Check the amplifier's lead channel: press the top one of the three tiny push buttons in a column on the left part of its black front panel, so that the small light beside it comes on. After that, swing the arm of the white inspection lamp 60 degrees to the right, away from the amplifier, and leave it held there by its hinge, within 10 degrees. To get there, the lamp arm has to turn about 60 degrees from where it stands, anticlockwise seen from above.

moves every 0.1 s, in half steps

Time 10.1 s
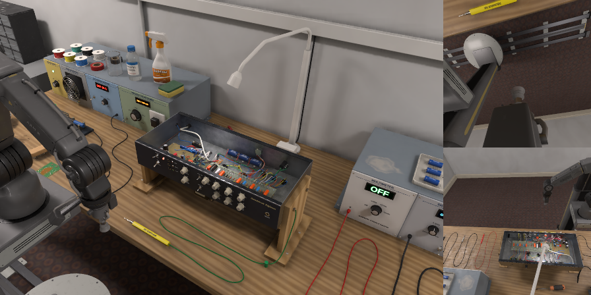C537 R426668388500600500584500446040e361578429

hold
R503500511507502498500
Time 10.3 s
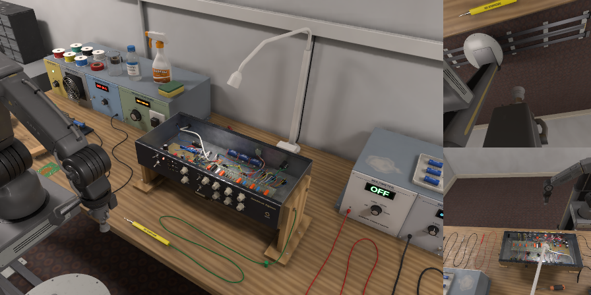C537 R426668388500600500584500446040e361578429

R509500530517504493500
R514500553529506488500
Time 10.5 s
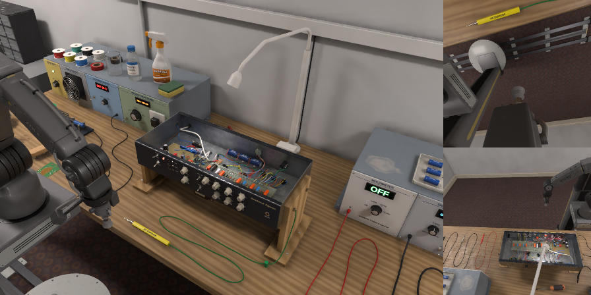C537 R428668393504600509583502444040e360578429

R521498572539508483500
R525498580546510481500
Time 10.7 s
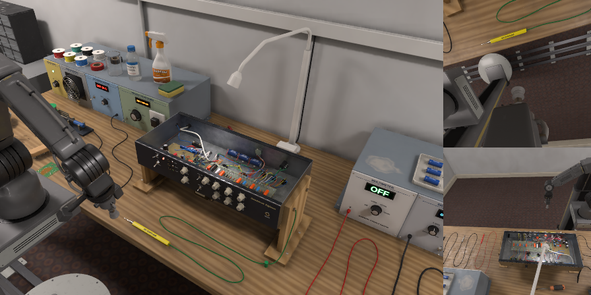C537 R430668401511596524582505442040e360578429

R526500582548510482500
R527500578548510482500
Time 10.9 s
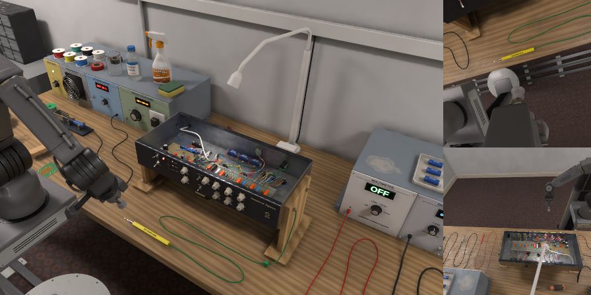C537 R433668410518590541580510441040e360578428

R526500576550510481500
R527500572550510481500
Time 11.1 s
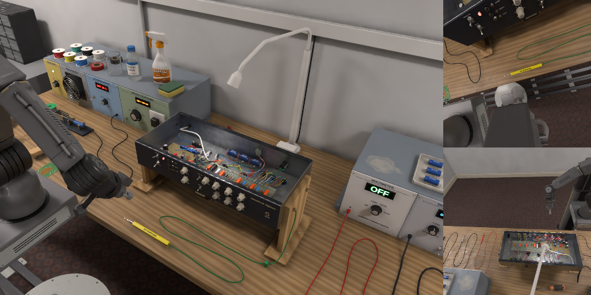C537 R435668416524582552579515440040e361578428

R528500570549510480500
R528498568549510480500
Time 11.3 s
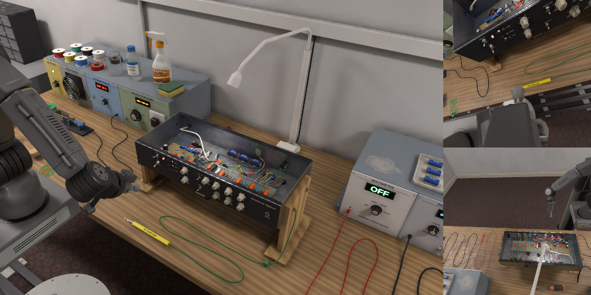C537 R439668426534565568578521441040e364579426

R528498564549510480500
R528500562549510480500
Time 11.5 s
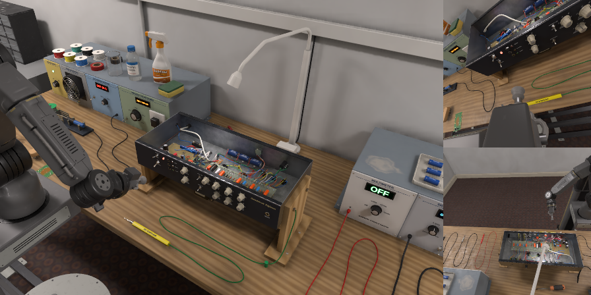C537 R441668431539553575577525442040e367580424

R528500557548512482500
R528500555548512482500
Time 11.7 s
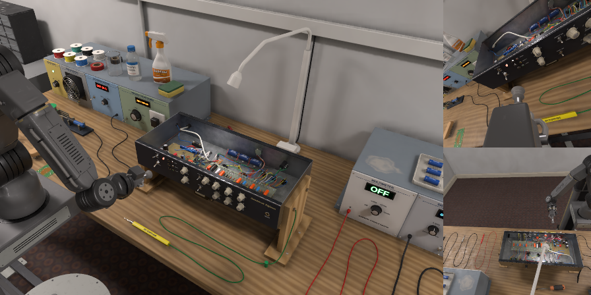C537 R444668438546536581577530443040e372583421

R529500554549510480500e552534462
R528500545542510482500
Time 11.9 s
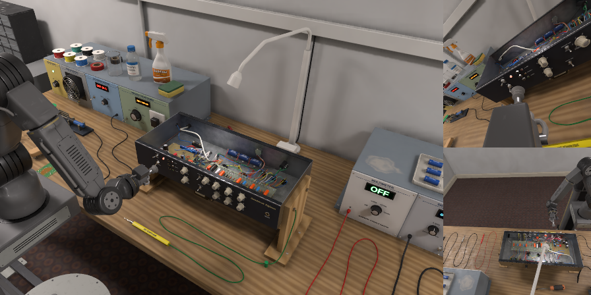C537 R448668444551517584577535447040e378586418

R520498530532508487500
R511498518520504492500
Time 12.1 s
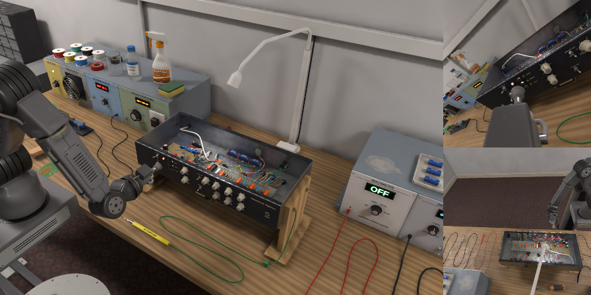C537 R450668448554502584577538449040e382589415

R504500508
R499500502502500501500
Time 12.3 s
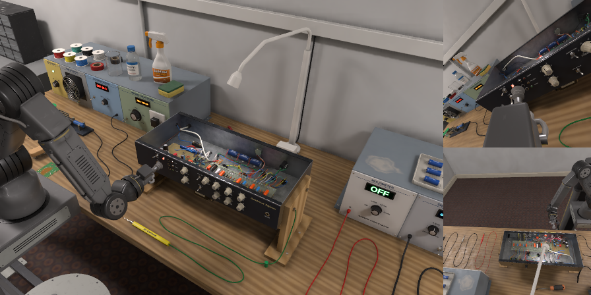C537 R451668449555500584577538449040e383591414

hold
hold
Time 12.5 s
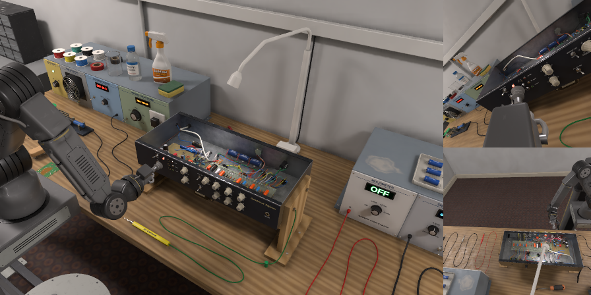C537 R451668449555500584577538450040e383591414

R506500508
R512500523
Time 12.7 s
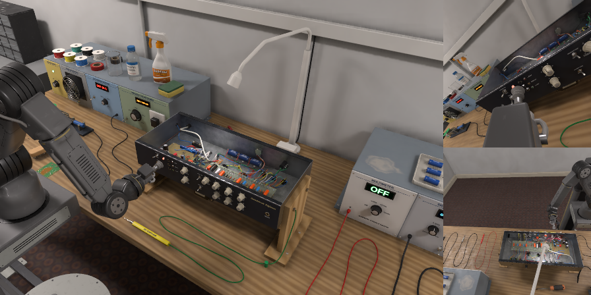C537 R451668449555500584577538450040e383591415

R515502530
R515500530
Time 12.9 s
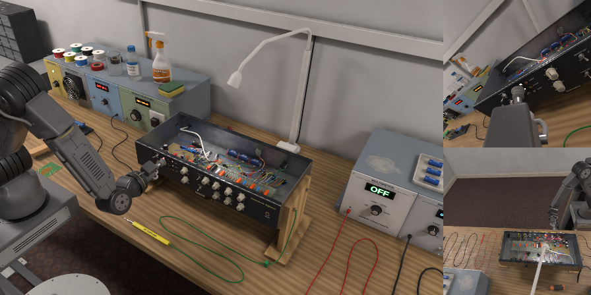C537 R453668454555500584577538450040e385591416

R516500528
R513500523
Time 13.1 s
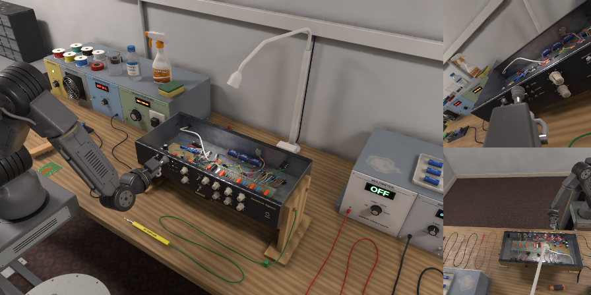C537 R455668457555500584577538450040e386591417

R513500519
R510500516
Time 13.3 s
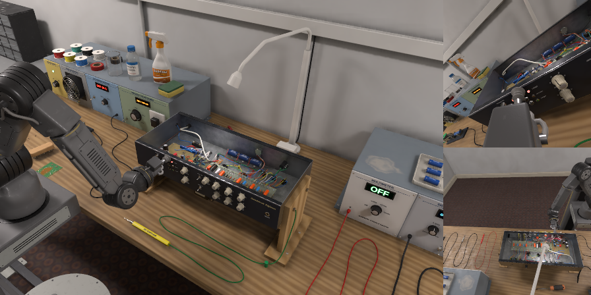C537 R456668458555500584577538450040e386591417

R507500511
hold
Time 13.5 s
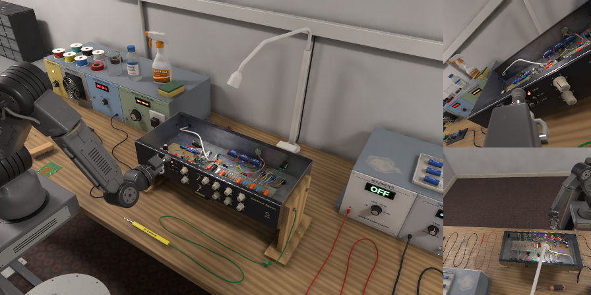C537 R456668459555500584577538449040e387592418

hold
R500502500
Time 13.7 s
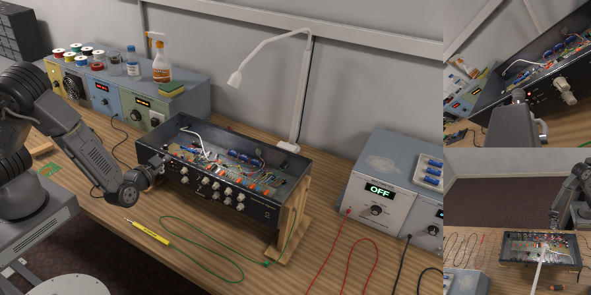C537 R456668459555500584577538449040e387591418

R487500481
R475494460498500499500
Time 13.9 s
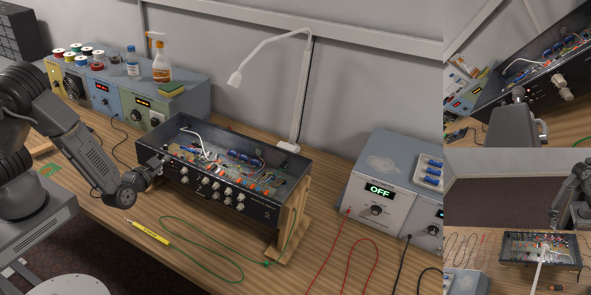C537 R455668456555500584577538449040e386591417

R476478463486506504500
R484460478474512508500
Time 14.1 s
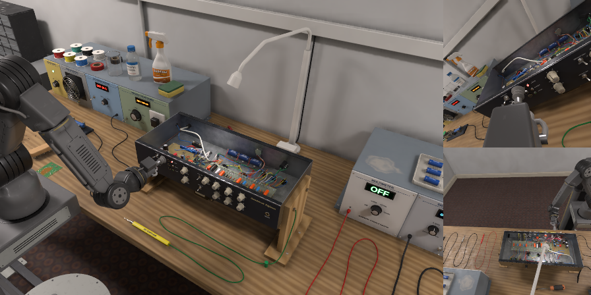C537 R452664452557507582575536444040e381588419

R490444492464516507500
R496436499458520507500
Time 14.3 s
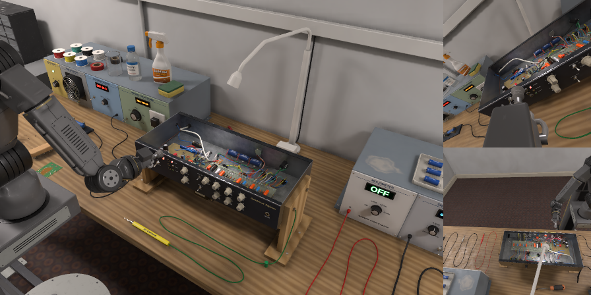C537 R451658452562521576570529435040e370581425

R501430509456524507500
R503424516458528505500
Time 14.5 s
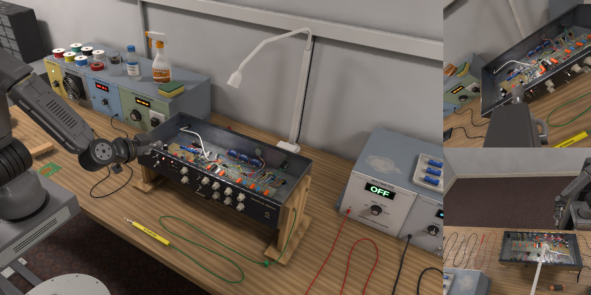C537 R452650453568534565562519424040e357577434

R507420523463536503500
R510418533468542500500
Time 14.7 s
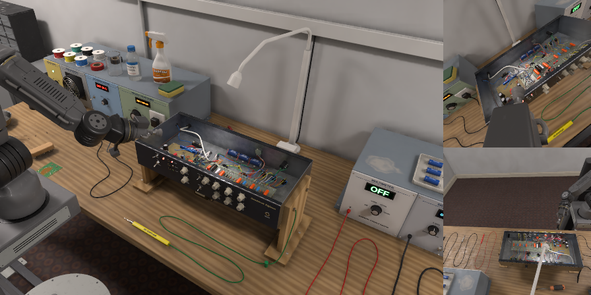C537 R453641456576542549551509414040e343575440

R513420544479546500500
R516424549489548496500e441506531
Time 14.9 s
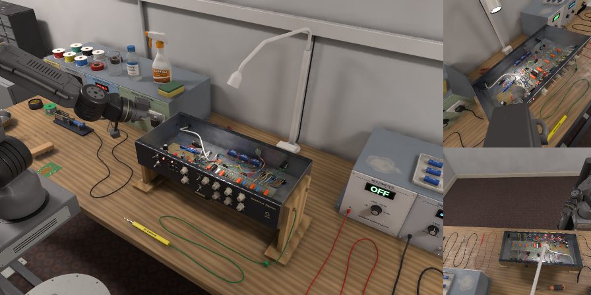C537 R454632462584544532535502406040e334576445

R518432554498550493500e470504515
R519440557505552491500e500500487
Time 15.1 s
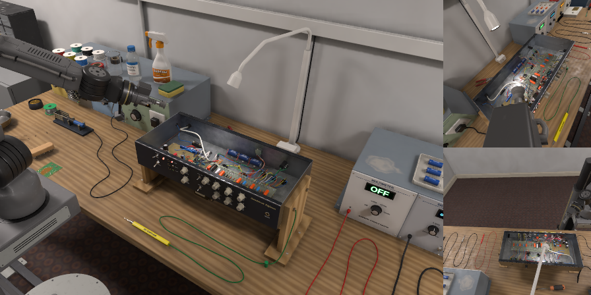C537 R456625468589542516517502401040e330576447

R518452556509550490500e524496485
R517460552513548487500
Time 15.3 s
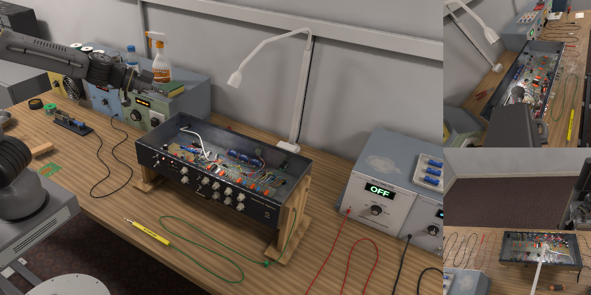C537 R458620474593538501498506400040e333576445

R516468549515548486500
R515474545516546484500
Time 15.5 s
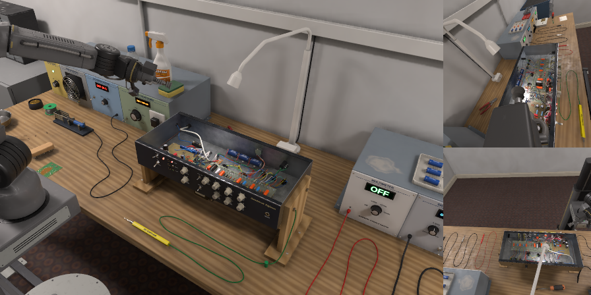C537 R459616480593533486481513403040e339575445

R512482542516546482500
R511486537517546480500
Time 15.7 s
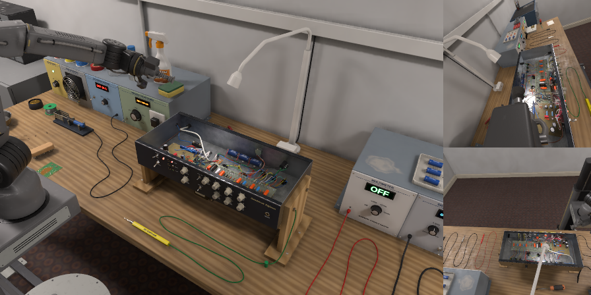C537 R461614484592528472466521408040e348575444

R510488533516544478500
R508492528514542477500
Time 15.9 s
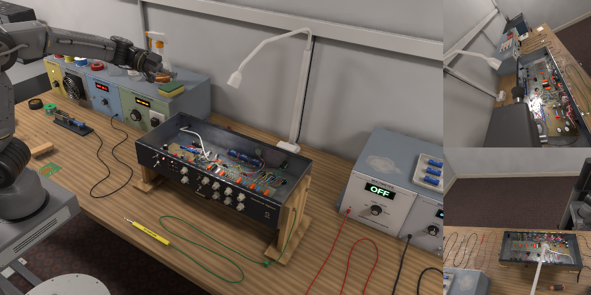C537 R462613488588523459453530417040e359577445

R504496520511536480500
R504498514507526485500
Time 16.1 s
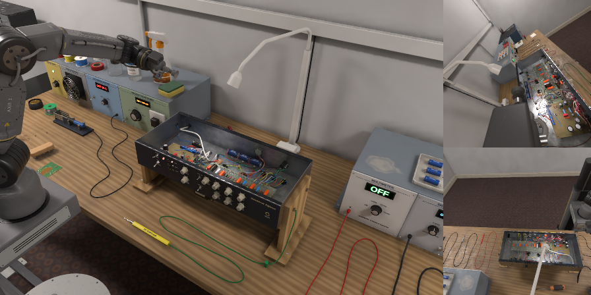C537 R462613490584519449446536424040e368580448

hold
R500500500501504498500
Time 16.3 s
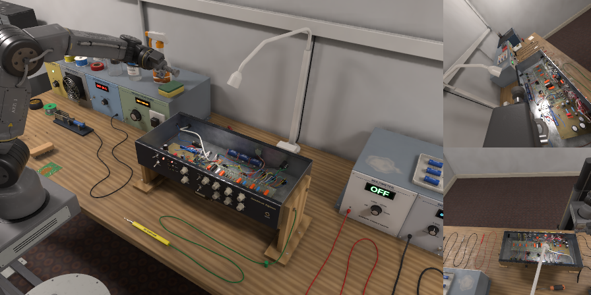C537 R462613491583518446444538426040e371581449

hold
hold
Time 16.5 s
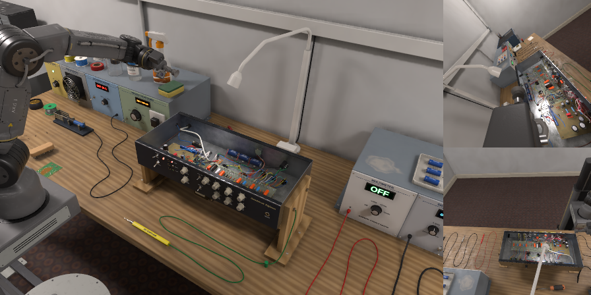C537 R462613491582518446444538427040e372581449

hold
B500493505
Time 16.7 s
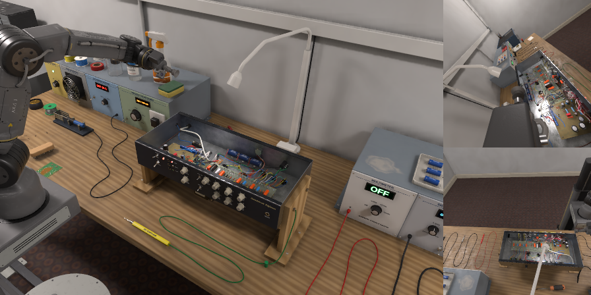C537 R462613491582518446444538426040e372581449

B500482514
B499470523
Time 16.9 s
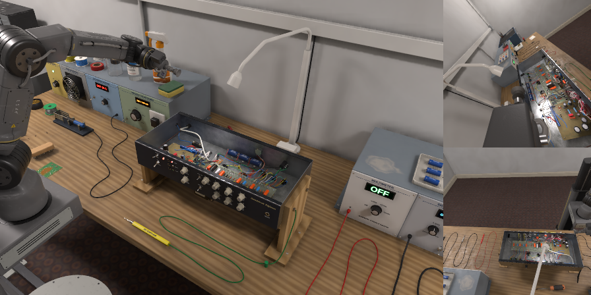C537 R464613491583518448445538425040e374581448

B499459531
B498449538
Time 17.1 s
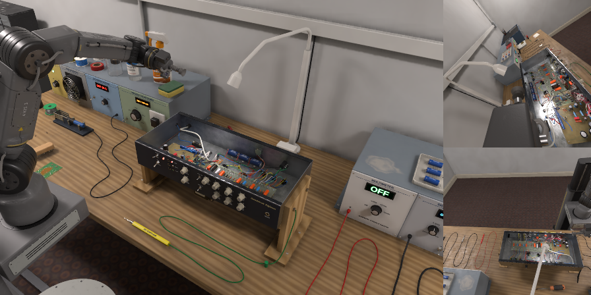C537 R468613492586518452449538423040e380581445

B495443543
B493439546
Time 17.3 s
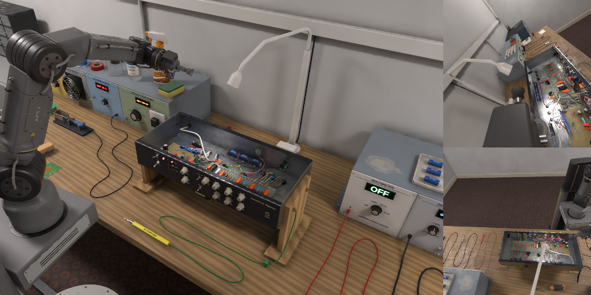C537 R475613493589518459455538419040e389581440

B492438547
B490440546
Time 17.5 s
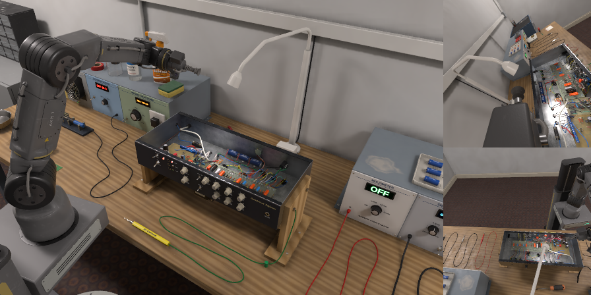C537 R481613495592518466461538416040e399581435

B488446543
B488453538
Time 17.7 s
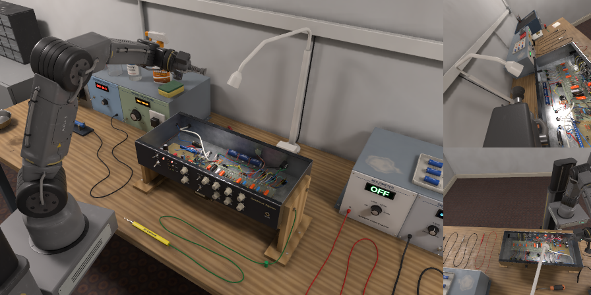C537 R484613495594518472467538414040e407581431

B489462531
B491472522
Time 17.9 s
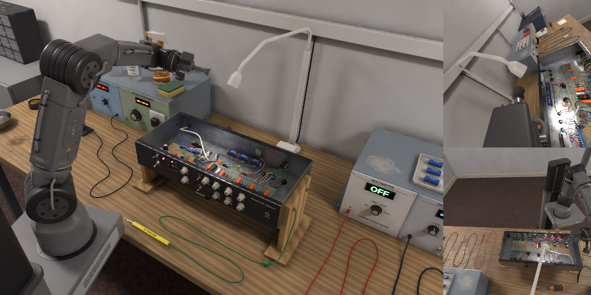C537 R487613495595518476471538412040e413581427

B494484513
hold
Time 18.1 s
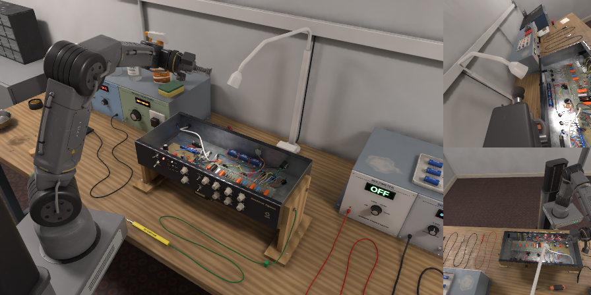C537 R488613495596518477472538412040e416581425

hold
hold
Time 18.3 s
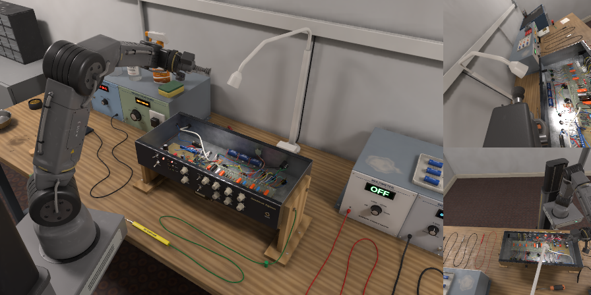C537 R487613495596518477472538412040e416581425

hold
hold
hold
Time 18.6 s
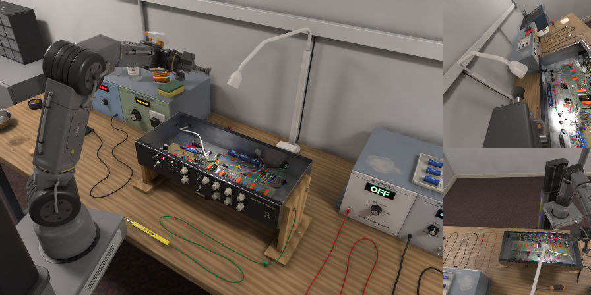C537 R487613495596518477472538412040e416581425

R522504497
R545506494
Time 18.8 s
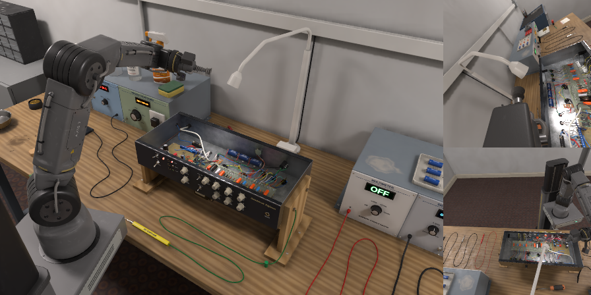C537 R489613495596518477472538412040e417582425

R559508490
R562508485
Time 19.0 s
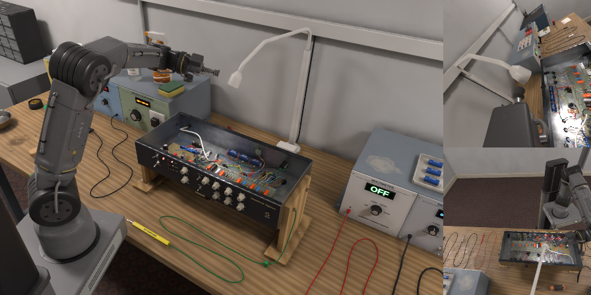C537 R496614494596518477472538412040e419583426

R553506480
R542504475
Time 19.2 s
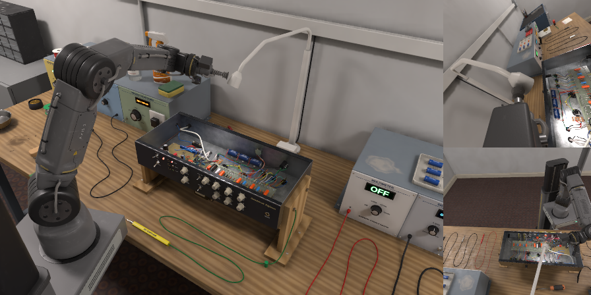C537 R502615491596518477472538412040e421583425

R539502467500494497500
R546502454498490496500
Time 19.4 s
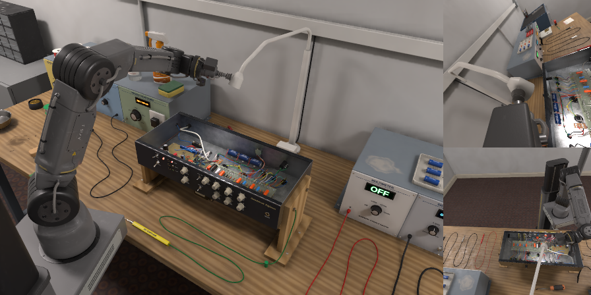C537 R506615488596517479474538411040e421583423

R560504443499486494500
R573504435499482494500
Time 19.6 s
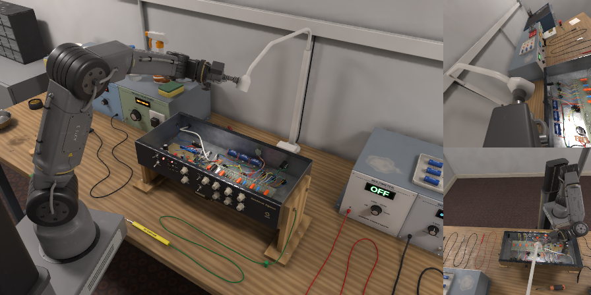C537 R512615482598515484479538410040e419581420

R579504434498480493500
R582504440499480492500e510500470
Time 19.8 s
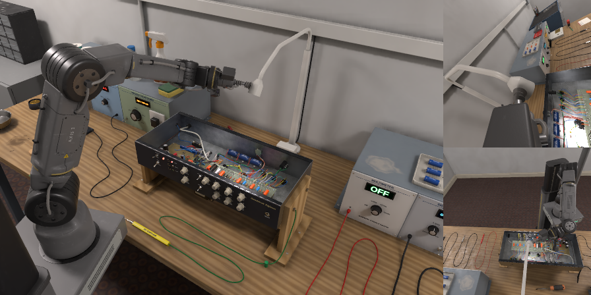C537 R520615475599512491487538408040e418580417

R587504446501480493500
R592504450499480494500
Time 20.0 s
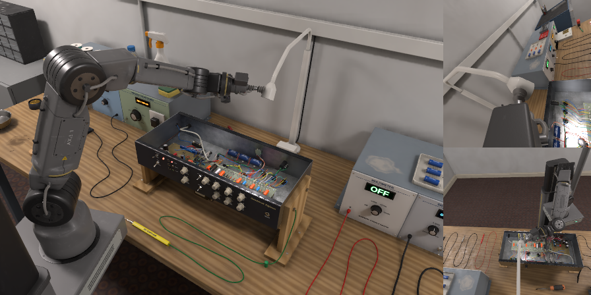C537 R530615469600509498495538408040e421581414

R592502457499480494500
R595502462501480493500
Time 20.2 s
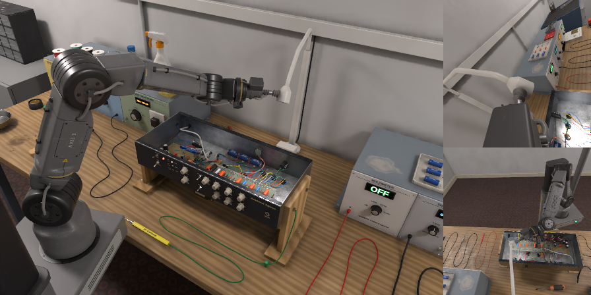C537 R539615465600507505502538408040e425582412

R599504468501480493500
R599504473501480493500e573540471
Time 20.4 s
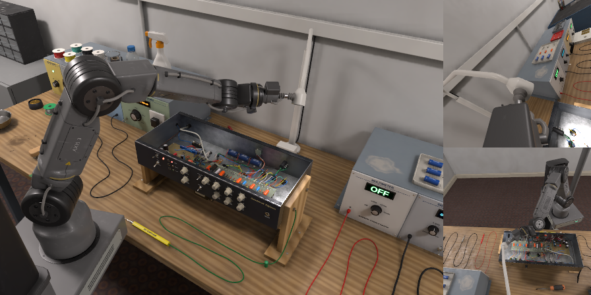C537 R550615461599505513510538408040e431585410

R600504482502480491500e580550469
R601502487503480492500e583560471
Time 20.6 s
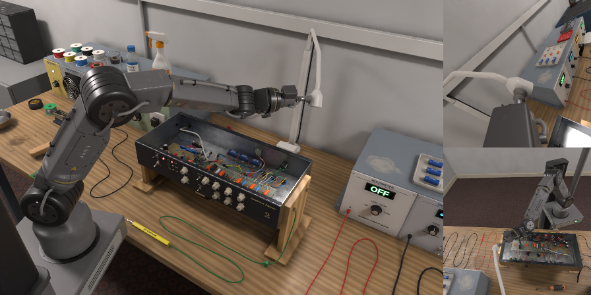C537 R561615459598502520518538409040e440591407

R602502496502480494500e585572475
R600502499502480494500
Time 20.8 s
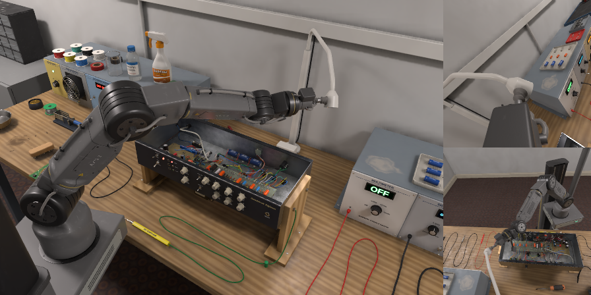C537 R571615458596500527525538411040e449598404

R588504505502484494500
R571504507502486494500
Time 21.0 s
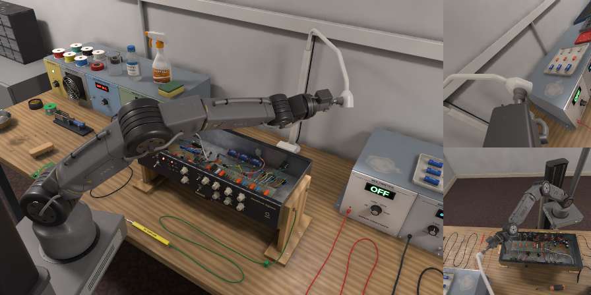C537 R581616458594498533531538413040e457607403

R552502508502490494500
R538502504501494496500
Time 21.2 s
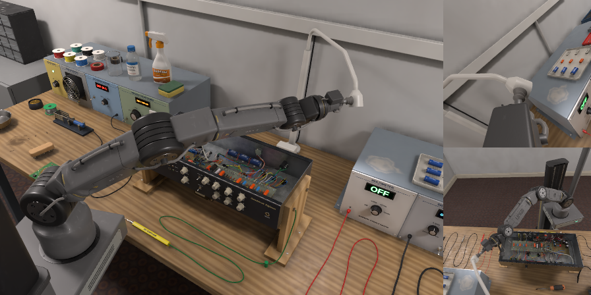C537 R586616459593496536535538414040e462614404

R518502503
R506502502
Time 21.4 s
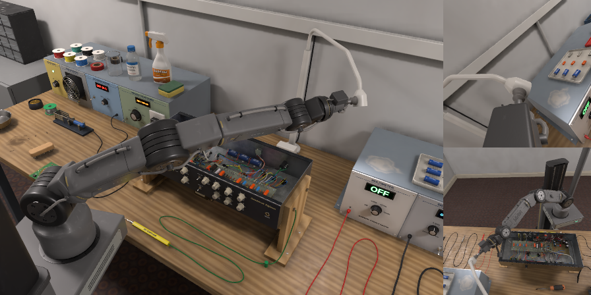C537 R589616459592495538537538415040e464618404

hold
hold
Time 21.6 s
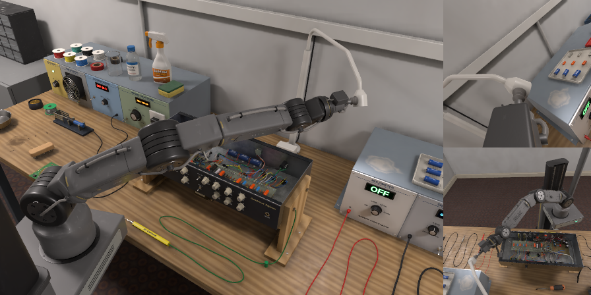C537 R589616459592495538537538415040e464618404

R476502492
R448504480
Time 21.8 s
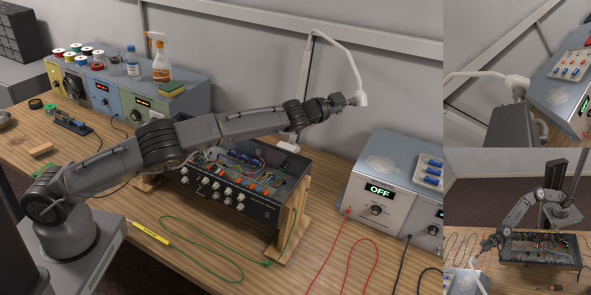C537 R587617459592495538537538415040e463616402

R423500468
R415504467
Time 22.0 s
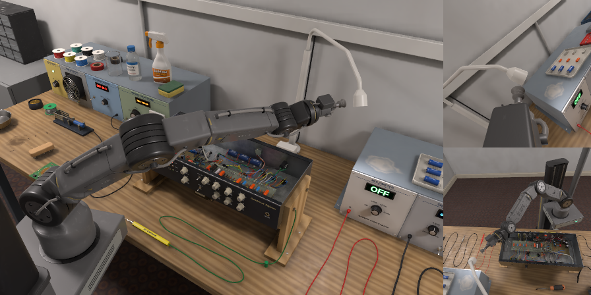C537 R579617455592495538537538415040e457609395

R424504471
R442502477
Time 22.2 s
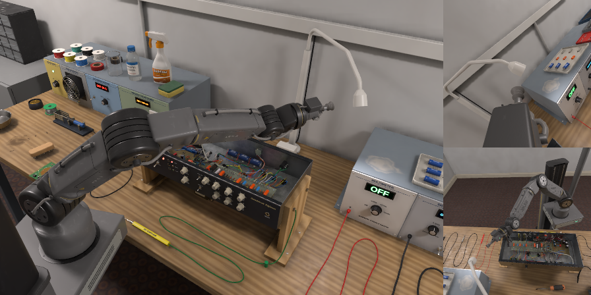C537 R570617451592495538537538415040e451602389

R470502490
hold
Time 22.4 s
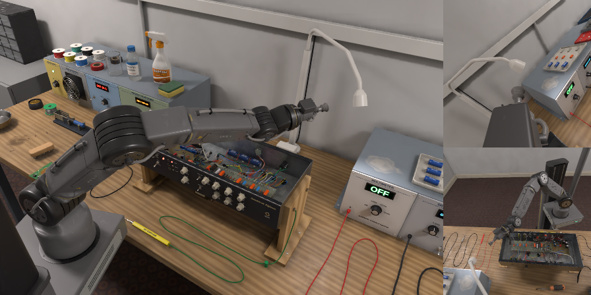C537 R566617450592495538537538415040e448600387

R500502500
hold
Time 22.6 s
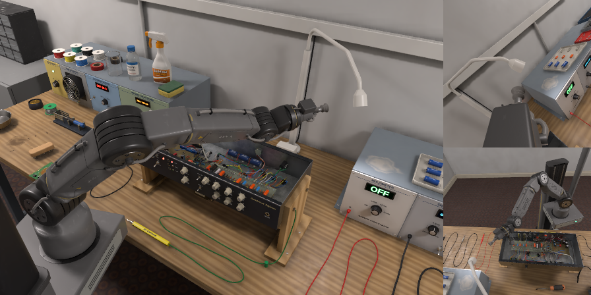C537 R566617450592495538537538415040e448600387

hold
hold
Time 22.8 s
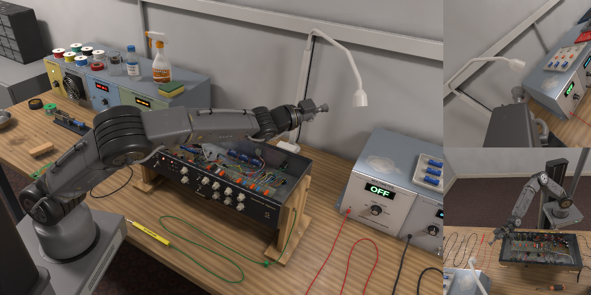C537 R566617450592495538537538415040e448600387

hold
hold
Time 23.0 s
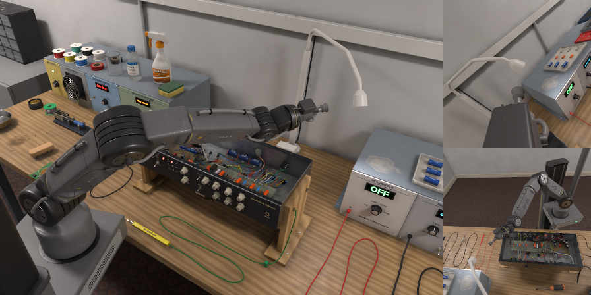C537 R566617450592495538537538415040e448600387

hold
hold
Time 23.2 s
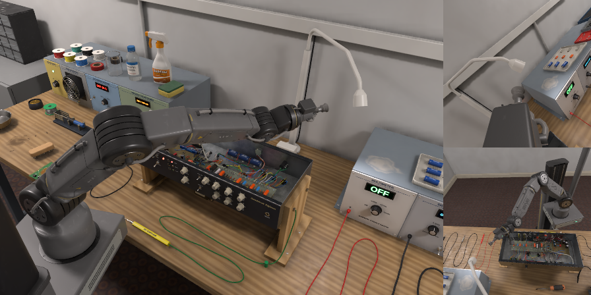C537 R566617450592495538537538415040e448600387

hold
hold
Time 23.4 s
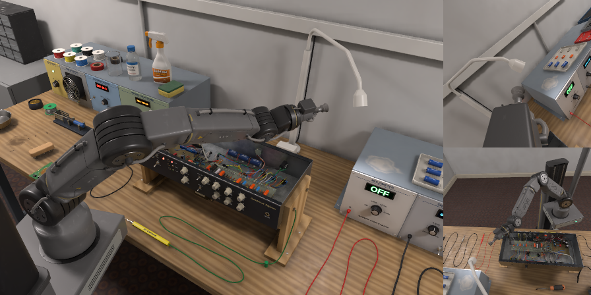C537 R566617450592495538537538415040e448600387

done
